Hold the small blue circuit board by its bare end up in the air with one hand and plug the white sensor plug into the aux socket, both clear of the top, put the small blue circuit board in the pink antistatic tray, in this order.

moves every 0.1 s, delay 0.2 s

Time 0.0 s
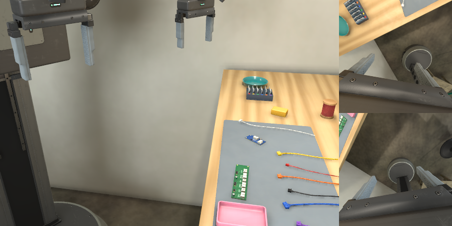C526 R449546391500600500424500434110e386448390 L519561495500600500424500435110e501474551

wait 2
L501500501499499500500
L502501501498498500500
L503501502497497501500
L504502503497495502500
L505503504496494502500e498510512
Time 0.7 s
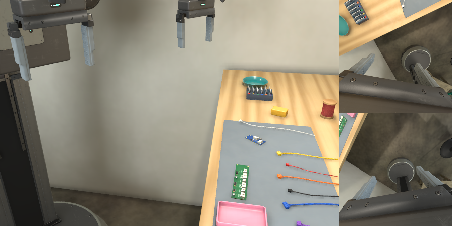C526 R449546391500600500424500434110e386448390 L519561495500600498425499433110e501474553

L506504503494492502500e497513515
L507505503493492503500e498518517
L508507503492491504500e499523518
L509510502491490505500e499526519
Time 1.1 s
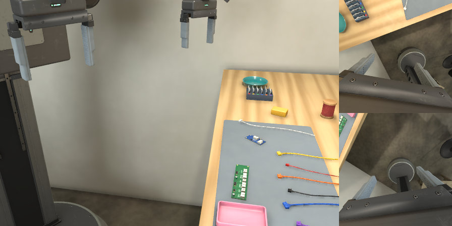C526 R449546391500600500424500435110e386448390 L521562496497600492432492427110e500479557

L509512499490490505500e500529518
L508514497490491506500e502533516
L507515494490491507500e504536513
L508517490489491508500e506539509
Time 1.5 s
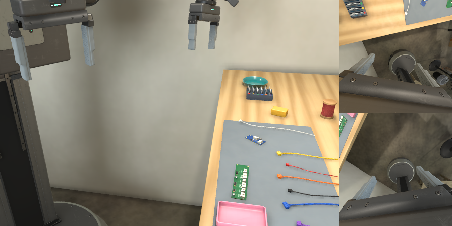C526 R449546391500600500424500435110e386448390 L525566497492597479442478421110e500488564

L508518485489492508500e508540505
L508519480489494508500e510541501
L507519475490495508500e513540494
L506519469490496509500e516539490
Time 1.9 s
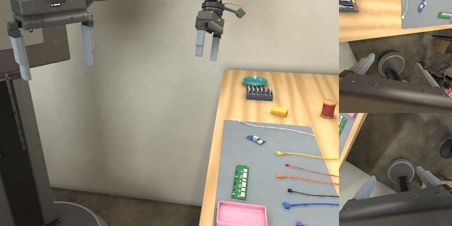C526 R449546391500600500424500435110e386448390 L527572493486593466453463420110e502503568

L505517464491498509500e518536482
L505516460492499508500e520534477
L504515456494501507500e522530471
L503514453495503506500e523523465
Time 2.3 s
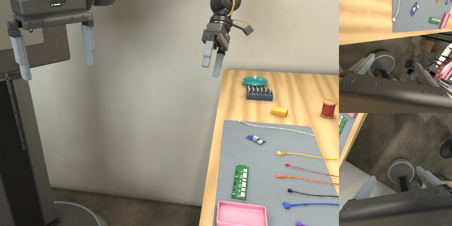C526 R449546391500600500424500435110e386448390 L530579480476584452463446424110e508518564

L502512450497505505500e523516458
L500512450499507504500e523511453
L500511450501508502500e524503448
L501510452504509499500e522496444
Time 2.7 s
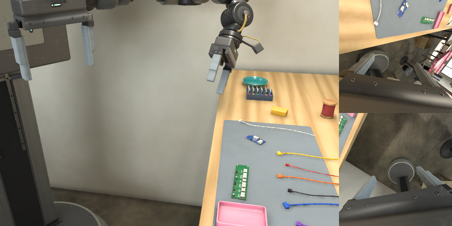C526 R449546391500600500424500434110e386448390 L531585462467579449465439429110e516528551

L503507455506509497500e519488442
L506503460507509494500e515480444
L511498466508509492500e511473445
L515494471509508490500e508469448
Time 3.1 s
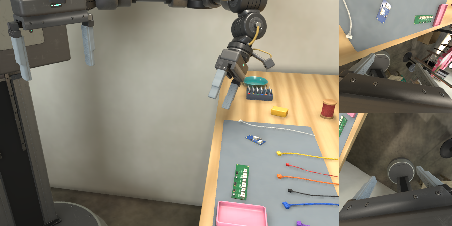C526 R449546391500600500424500435110e386448390 L531589444462582457456443430110e525527530

L518491477509507488500e502467451
L521490483510507487500e499466455
L523489489510507486500e496466459
L524489494511506486500e494469462
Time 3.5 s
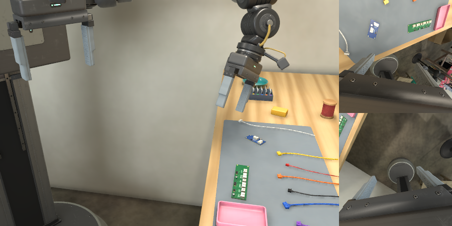C526 R449546391500600500424500435110e386448390 L537586434469590471442458430110e528516509

L524490498510505487500e493474467
L523491501510505488500e492477469
L522492502509505489500e492481473
L520491503509505490500e491482476
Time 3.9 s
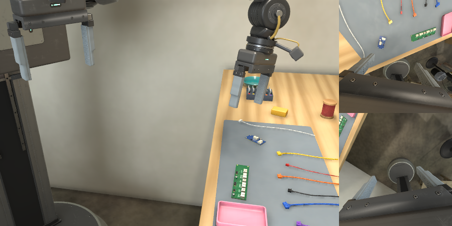C526 R449546391500600500424500435110e386448390 L546583431482597484432476431110e526504495

L517492504508504491500e492485481
L513493504506503493500
L510494503504502494500
L506496502503501497500
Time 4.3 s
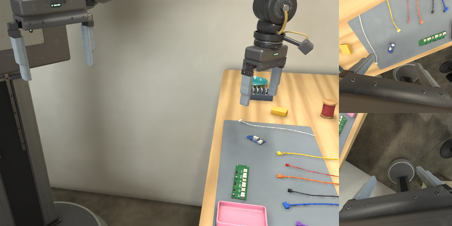C526 R449546391500600500424500435110e386448390 L554579433496600497425495434110e523497485

L503498501502501498500
hold
hold
L500499500
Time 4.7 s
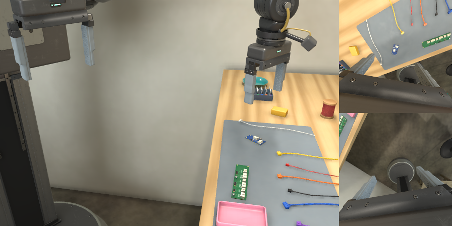C526 R449546391500600500424500435110e386448390 L556578433500600500424500435110e521495482

hold
L500501500500500500460
L500507500500500500460
L500516500500500500460
L499528500500500500460
L499538500500500500460
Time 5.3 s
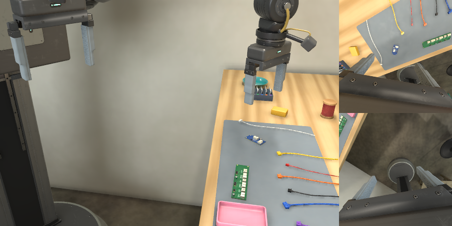C526 R449546391500600500424500435110e386448390 L556579433500600500424500436104e521496482

L499543500500500500466
L500542500e504523499
L500533500
L499522500499501500500
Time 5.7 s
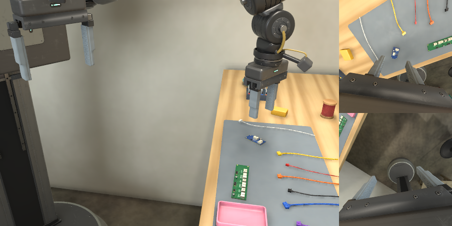C526 R449546391500600500424500435110e386448390 L556592433500600500424500436050e523504482

L499510500
hold
L500500500
hold
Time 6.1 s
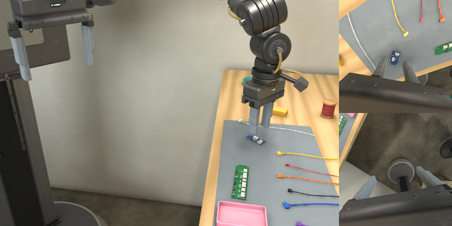C526 R449546391500600500424500435110e386448390 L556602433500600500423500436042e524509481

L500500500500500500495
L500503500
L500509500
L500515500
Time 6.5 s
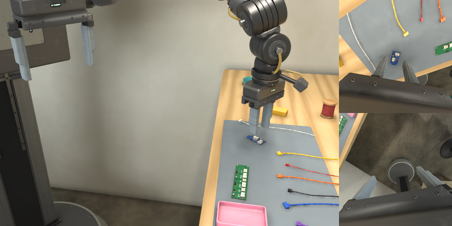C526 R449546391500600500424500435110e386448390 L556602433500600500423500436037e524509482

L500519500
L499518500
L499512500
L499506500
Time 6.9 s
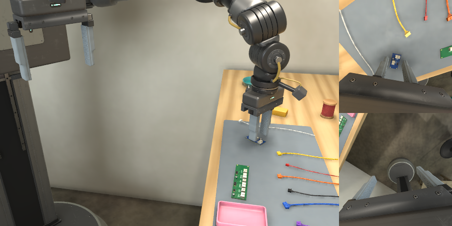C526 R449546391500600500424500435110e386448390 L556608433500600500423500436037e524513481

hold
L500500500
L500500500501500500463
hold
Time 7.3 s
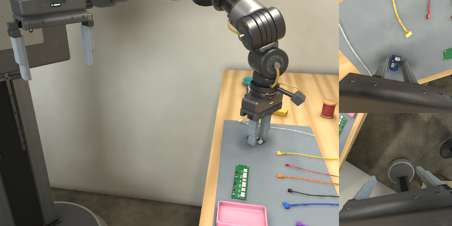C526 R449546391500600500424500435110e386448390 L556610433500600500423500436037e524515480

hold
Le501504502
hold
hold
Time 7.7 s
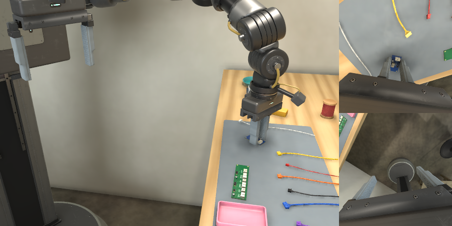C526 R449546391500600500424500435110e386448390 L556610433500600501423500436024e524515480

hold
hold
R507501502503500496460 L500491500
R518504505507500492460 L499479499
R532507509514500485460 L495462495499499500500
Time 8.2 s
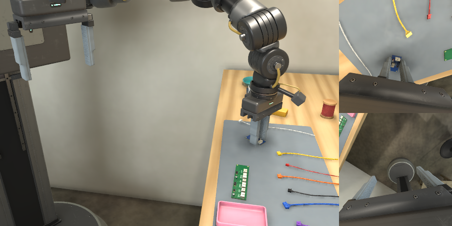C526 R449546391500600500424500435110e386448390 L556610433500600500423500436024e524516480

R544509512519500479460 L490451490
R552509514522500474460 L484445484
R556509515524500473460 L479444480e491464491
R556508515524500472465 L475446476e487461485
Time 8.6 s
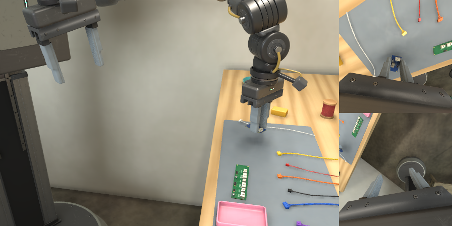C526 R459548394517597515426522436066e386454378 L555598432500600499424500436024e524509482

R557507516524500472500 L473449475501499500500e484461483
R556506516524500472500 L470453472e480461479
R555505515525500472500 L468455469500499501500e478463477
R554504513525501472500 L467458468e475464476
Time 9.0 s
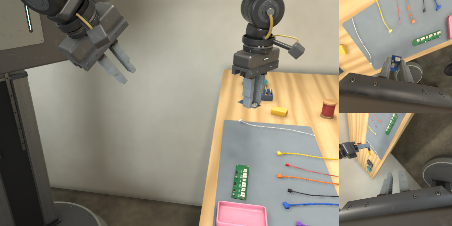C526 R481552400548577542442564449016e388473359 L546578424500600500424500435024e520495478

R554504512525501472500 L467460469e475470477
R553504512524501472500e526587503 L473468475500500500500e479478481
R548503511522501474500e528583515 L481477483
R538503510517501479500e526565523 L491488492
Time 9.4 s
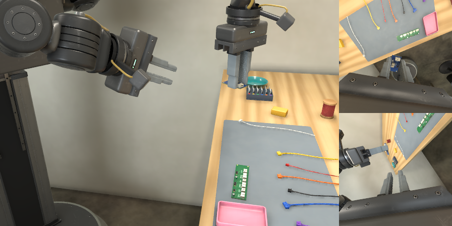C526 R499553404567545559466589471016e395502350 L535563413500600500424500435024e511481469

R526502507512501485500e520548523
R513500504507500491500e512525515
Re505512507
R500499500
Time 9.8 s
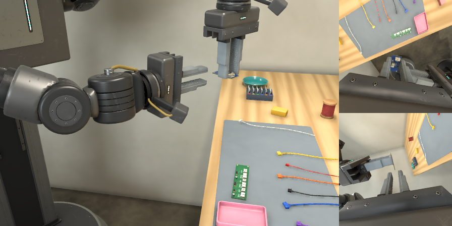C526 R517555408575504565497600497016e405528357 L529555407500600500425500434024e507477466

hold
hold
L500500500
R500500501500500500495
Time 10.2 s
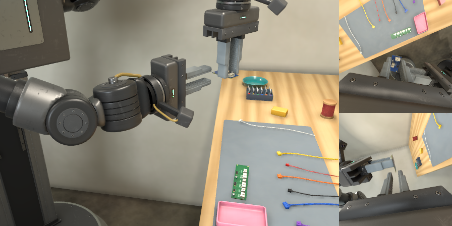C526 R518555408576500566500600500016e406531358 L528555407500600500424500435024e507477466

R503500504
R506500507499500500500
R512500512
R515500514
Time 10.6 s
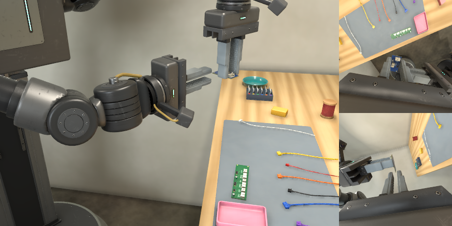C526 R518555409576500566500600500011e406531359 L528555407500600500424500434024e507477466

R514500513
R510500508
R505499504
hold
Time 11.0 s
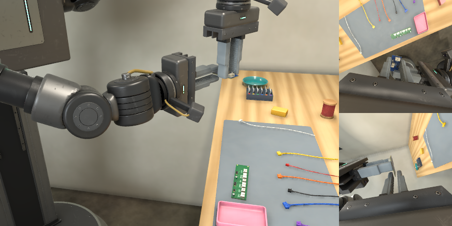C526 R524555414575500566500600499011e411532364 L528555407500600500424500434024e507477466

hold
R499500500500500500489
hold
R500500500
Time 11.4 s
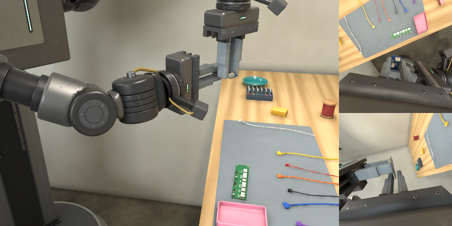C526 R525555415576500566500600499011e412533366 L528555407500600500424500435024e507477466

hold
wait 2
L500500500500500500510
L500500500500500500508
hold
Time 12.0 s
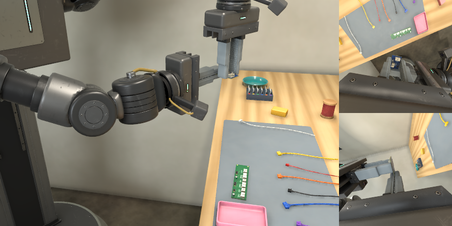C526 R525555415575500566500600500000e412533366 L528555407500600500424500434024e507478466

hold
L500496502
L501490505e495489503
L506486514e497485512
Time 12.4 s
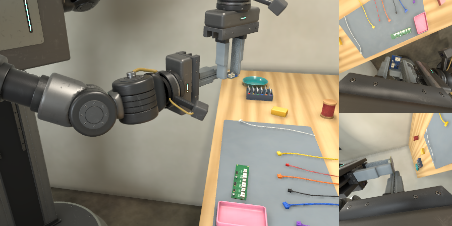C526 R525555415575500566500600499000e412533366 L529555407500600500424500435032e507478466

L512486528500499500500e503486524
L518493541e512493537
L522505549e517500543
L523519551
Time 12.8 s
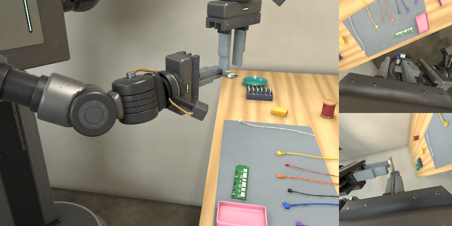C526 R525555414575500566500600500000e412533366 L531551412500600500425500434032e507473470

L521530548
L520536546501499500500
L520538544
L519541543
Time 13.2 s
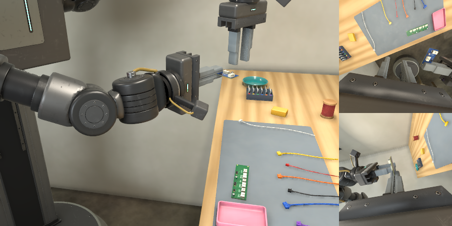C526 R525555415575500566500600499000e412533366 L539556431500600499425499434032e514476487

L518543540
L515547534
L512551527500499499500e515541522
L509556522e514544518
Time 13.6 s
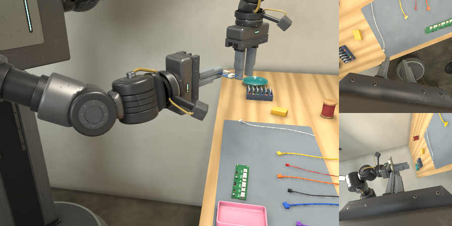C526 R525555415576500566500600499000e412533366 L546570445500600500425500433032e521485500

L508557519e511544516
L507550516e508538510
L505538512500499500500e505531510
L503522507e503520506
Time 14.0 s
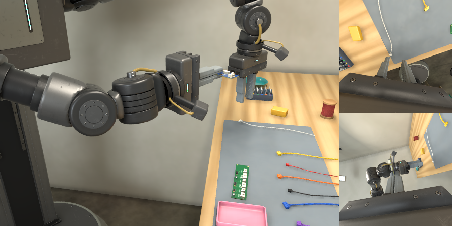C526 R525555415576500566500600499000e412533366 L551593456500600500426500433032e526501507

L501510503
hold
hold
hold
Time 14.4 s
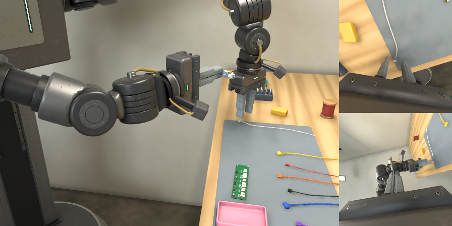C526 R525555415576500566500600499000e412533366 L552604460500600500427500432032e527510510

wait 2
L500504499500500500491
L500508499500501500500
L500513499
L500514499499501500500
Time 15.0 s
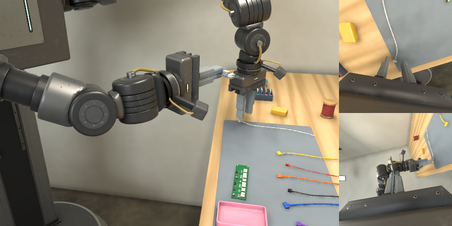C526 R525555415575500566500600499000e412533366 L552605460500600500427500432031e527510510

L499512499
L500507500
L500503500
hold
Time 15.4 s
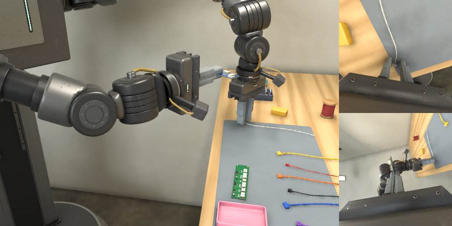C526 R525555415575500566500600499000e412533366 L552609459500600500426500433023e528513509

hold
L499500500500500500477
hold
hold
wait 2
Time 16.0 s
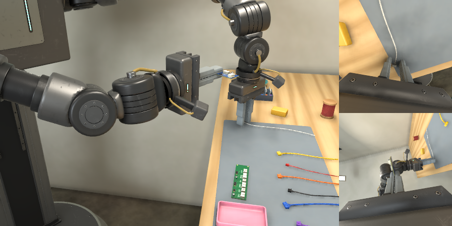C526 R525555415575500566500600499000e412533366 L552610459500600500426500433019e528513509

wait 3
L500491500
L500480499
L499464495
L498454490
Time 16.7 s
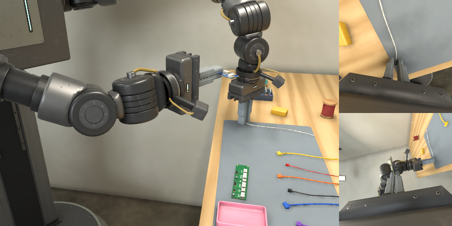C526 R525555415575500566500600499000e412533366 L552610459500600500426500433011e528513509

L497447483500501500500e496472489
L497446478e494468485
L496446474e492464478
L496448472e490464475
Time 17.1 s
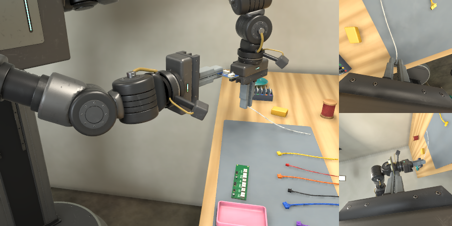C526 R525555415575500566500600499000e412533366 L552596457500600499426499433011e527505509

L495454466500500499500e489467468
L494463460e487471461
L493472452e485477452
L493479446e484485447
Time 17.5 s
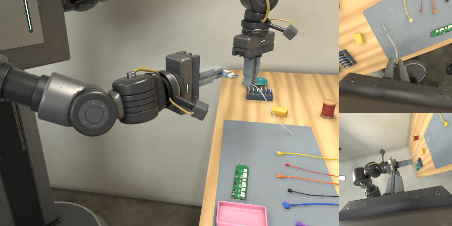C526 R525555415575500566500600499000e412533366 L550574445500600499425500433011e523492499

L492482443e482491443
L492483443
L492483443499501499500
L492483444
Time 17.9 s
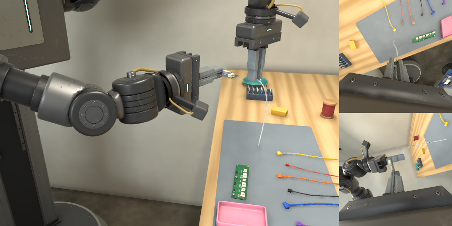C526 R525555415575500566500600499000e412533366 L548564426501600499425500434011e517485480

L492484444e460504432
L491484448e455510432
L487485462e467505458
L482489480e485492488
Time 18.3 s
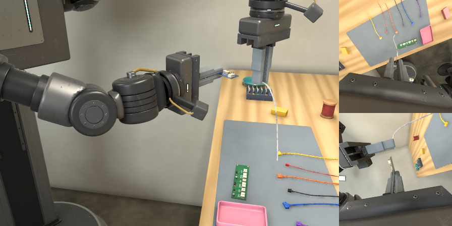C526 R525555415575500566500600499000e412533366 L544558404501600498425500434011e505486455

L481496502e507483519
L482500515
L487501516
L491501511
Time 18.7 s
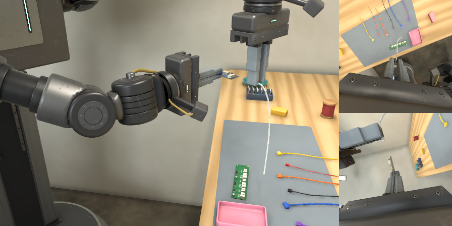C526 R525555414575500566500600500000e412533366 L538554395502600499425501434011e497484446

hold
L497500501
hold
hold
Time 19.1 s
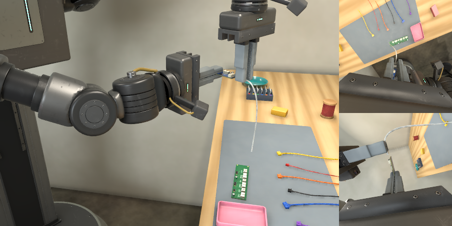C526 R525555415575500566500600499000e412533366 L534554399502600498425500434011e502481455

hold
L500500500
hold
hold
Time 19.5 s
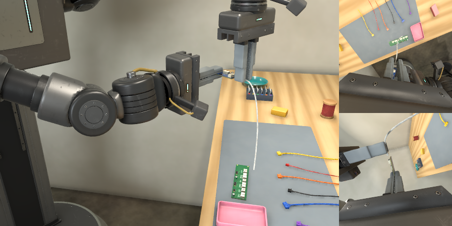C526 R525555415576500566500600499000e412533366 L534554399502600498425500434011e502481455

hold
hold
hold
hold
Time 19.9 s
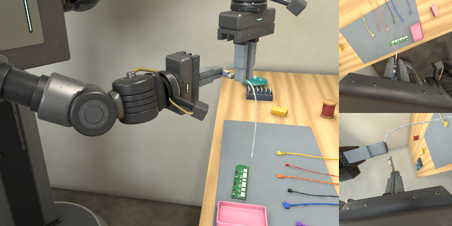C526 R525555415575500566500600499000e412533366 L534554399502600498425500434011e502481455

hold
hold
hold
hold
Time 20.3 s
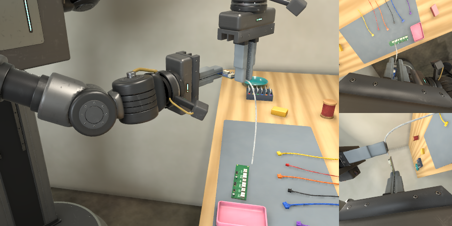C526 R525555415575500566500600499000e412533366 L534554399502600498425500434011e502481455

hold
hold
hold
hold
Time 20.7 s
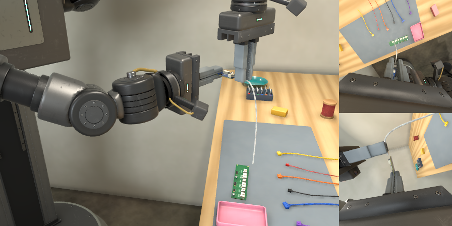C526 R525555415575500566500600499000e412533366 L534554399502600498425500434011e502481455

hold
hold
hold
hold
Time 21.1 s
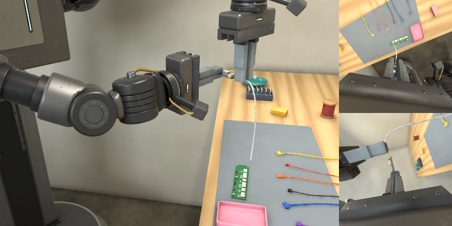C526 R525555415575500566500600499000e412533366 L534554399502600498425500434011e502481455

hold
hold
hold
hold
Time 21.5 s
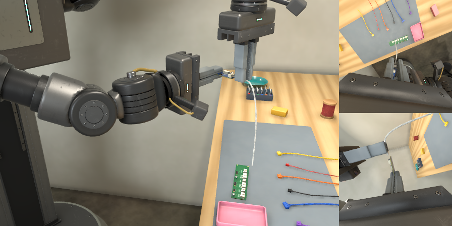C526 R525555415575500566500600499000e412533366 L534554399502600498425500434011e502481455

hold
hold
hold
hold
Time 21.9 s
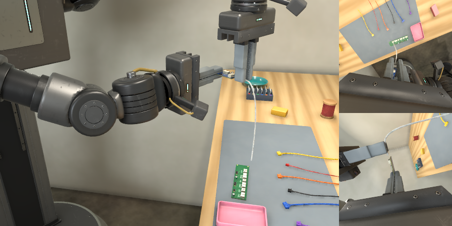C526 R525555415575500566500600499000e412533366 L534554399502600498425500434011e502481455

hold
hold
hold
hold
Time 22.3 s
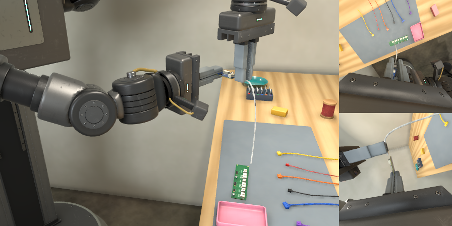C526 R525555415575500566500600499000e412533366 L534554399502600498425500434011e502481455

L499500501
L498500502499501500500
L497499504
L496499505
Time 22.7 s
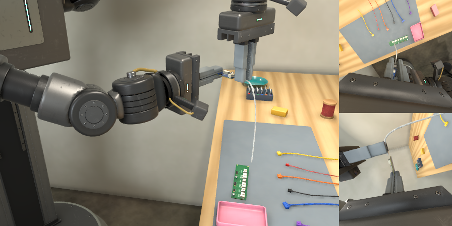C526 R525555415575500566500600499000e412533366 L534554399502600498425500434011e502481455

L494499505
L494500506500500499500
L494500507e502492511
L493500507e501491510
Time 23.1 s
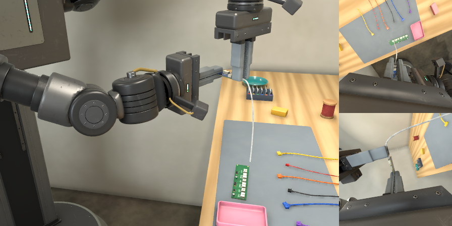C526 R525555415575500566500600499000e412533366 L533554401502600497424499435011e504480459

L493500507
L493500506501500502500
hold
hold
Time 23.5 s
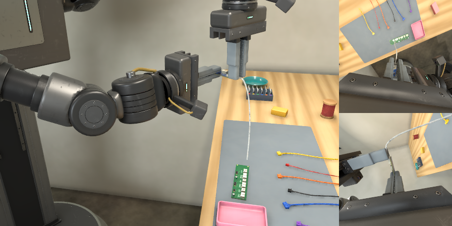C526 R524555416575500566500600500000e412533366 L532554403504600496424500435011e505477463

hold
hold
hold
L498500501
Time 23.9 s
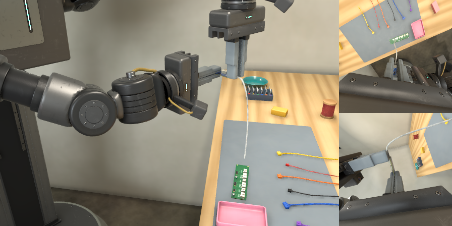C526 R524555416575500566500600499000e412533366 L531554403503600496424500435011e506477464

L500501498
L501501496
L502501496
L502500497
hold
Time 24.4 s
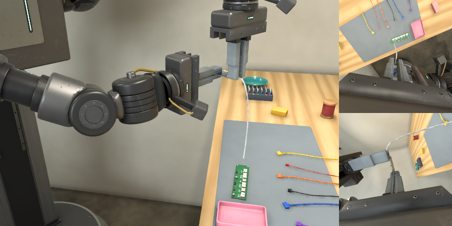C526 R525555415575500566500600499000e412533366 L532554402502600497424500435011e505478462

hold
hold
L500500500
L499500501500500499528
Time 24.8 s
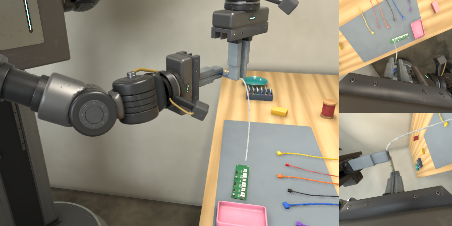C526 R525555414576500566500600499000e412533366 L532554402501600498424500435011e504478460

hold
hold
hold
hold
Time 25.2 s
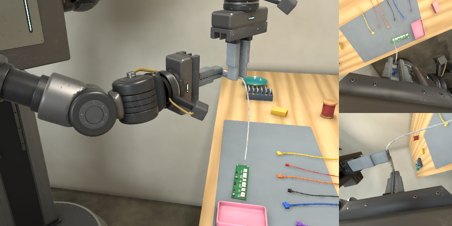C526 R525555415575500566500600500000e412533366 L532554402502600498424500435023e504478461

hold
L499500501499500500500
L498500503496500496500
L497500506491500492500
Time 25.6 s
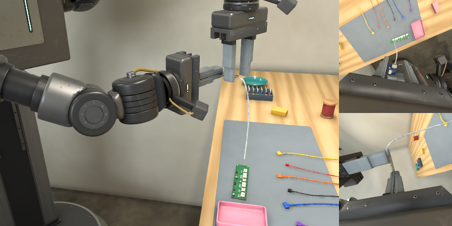C526 R525555415575500566500600499000e412533366 L532555402502600498424500435039e504478461

L495499510484500486500
L493498512479500483500
L493498509481500485500
L494499506487500490461e509501532
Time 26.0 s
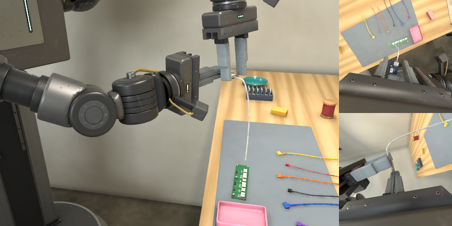C526 R525555414575500566500600500000e412533366 L531555405515598484424501435039e510477473

L497500501494500495500
L499501500
hold
hold
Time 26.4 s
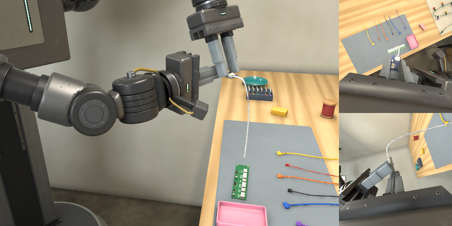C526 R525555415575500566500600499000e412533366 L529554407527591469424500435024e515477488

hold
hold
L499500500
hold
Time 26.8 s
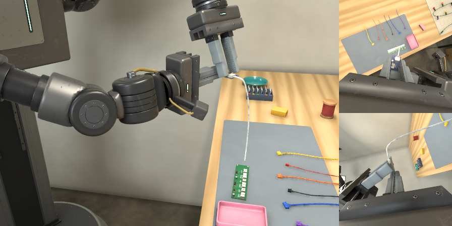C526 R525555415575500566500600499000e412533366 L529554407527591469424500435024e515477488

hold
R500499500500500500516
hold
hold
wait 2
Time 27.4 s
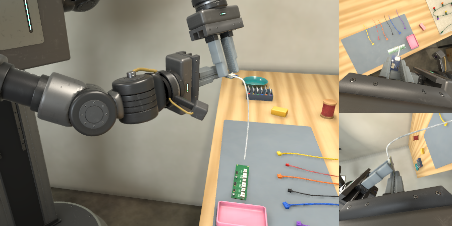C526 R525555415575500566500600499000e412533366 L529554407527591469424500434024e515477488

hold
R497500498500500500514
R490500492
R480499481 L502501499500499500500
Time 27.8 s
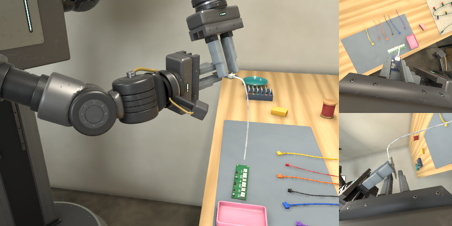C526 R525555415575500566500600499017e412533366 L529555407527591469424500435024e515477488

R468499470 L507503495500494500500
R458500463 L513505488501486500500
R453500459 L521510479501478501500
R452500457 L523516472501474501500
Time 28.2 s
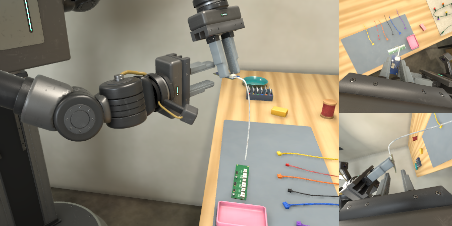C526 R518555409576501565500600499031e406530359 L530555407527591469426499433024e515478487

R452500457e458488465 L518526468500475500500
R453500458e461485471 L509533466500480499500
R452500459e460486474 L501539465500484499500e488536448
R456500463e464489479 L496541463500487499500e488545451
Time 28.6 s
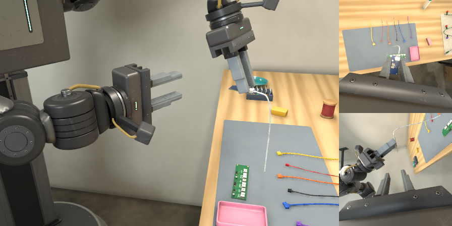C526 R501555393576500565500600499031e391526344 L537561397534592480450500414024e512482470

R466501471 L493545463499488499500e486551453
R478499481 L493545463499489499500e480548454
R489500491 L492546464499490499500
L490543465500493499500
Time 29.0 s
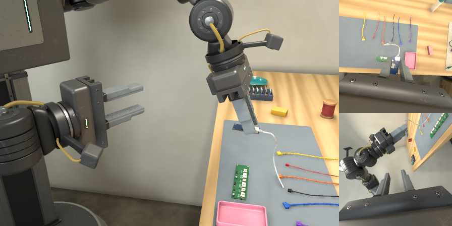C526 R484555379576500565500600499031e377521335 L537576383537592487467500406024e507497451

L488542465500495499500
L488537469499497498500e458544463
L490530476499498499500e462541470
R500500501 L494520485e468529479
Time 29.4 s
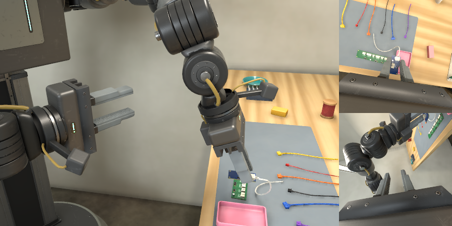C526 R481555377576500566500600499031e374521334 L534591371539592491477500403024e494514433

L498509493
hold
L500500500
L500500500
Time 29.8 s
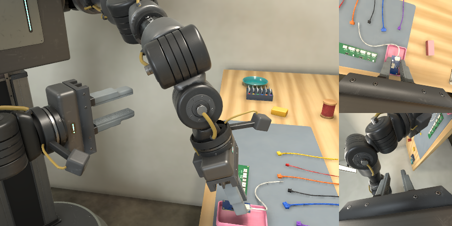C526 R481555377575500566500600499031e374521334 L530602363540591492479500402024e481526424

hold
L500502500
L500506501
L500511502501499500500
L500514502
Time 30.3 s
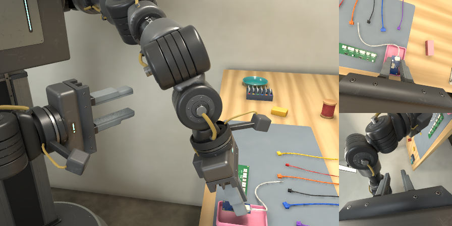C526 R481555377575500566500600499031e374521334 L530602363540591491479500402024e481526424

L499513501
L500509500
hold
L500502500
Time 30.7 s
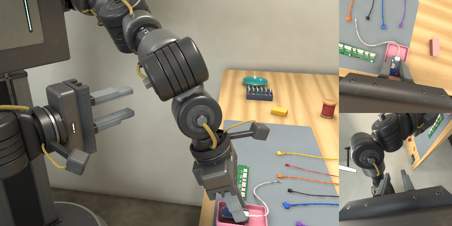C526 R481555377575500566500600499031e374521334 L530607363540591493480501402024e478531422

hold
hold
L500500500500500500510
L500500500500500500505
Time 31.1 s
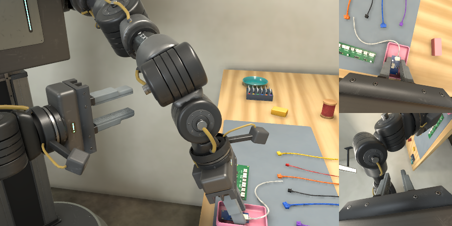C526 R481555377575500566500600499031e374521334 L530608363540591492480501402024e476532422

hold
L500494500e505495503
L500487500e511490505
L500474501e515483508
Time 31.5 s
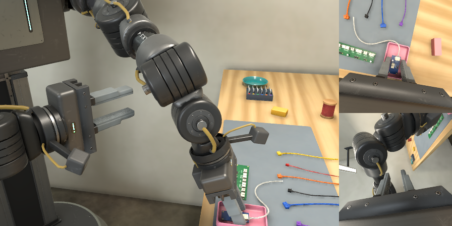C526 R481555377575500566500600499031e374521334 L530608363540591492480501402029e476532422

L500463501
L500454501
L499454501500500500521
L499462501
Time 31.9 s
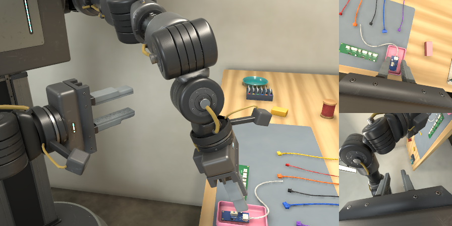C526 R481555377576500566500600499031e374521334 L530600363540591492480500402029e481526424

L500472501
L500485501
hold
hold
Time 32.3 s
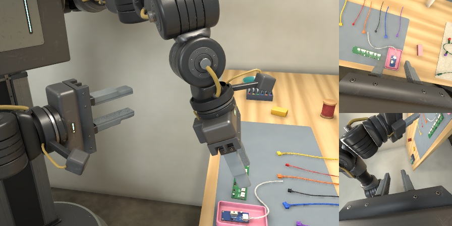C526 R481555377575500566500600499031e374521334 L530584363540591492480500402050e483517425

hold
hold
hold
hold
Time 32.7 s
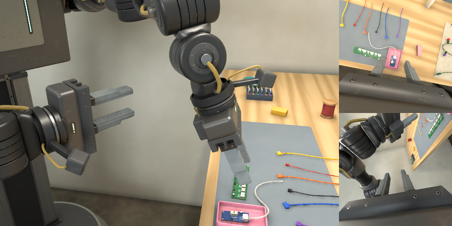C526 R481555377575500566500600499031e374521334 L530583363540591492480500402050e482516425

hold
hold
hold
hold
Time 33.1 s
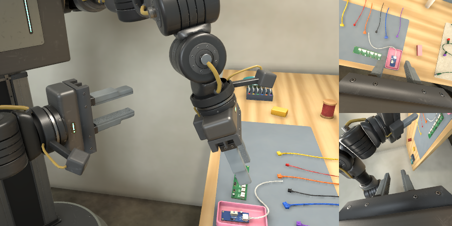C526 R481555377575500566500600499031e374521334 L530583364540591492480500402050e482516425

done
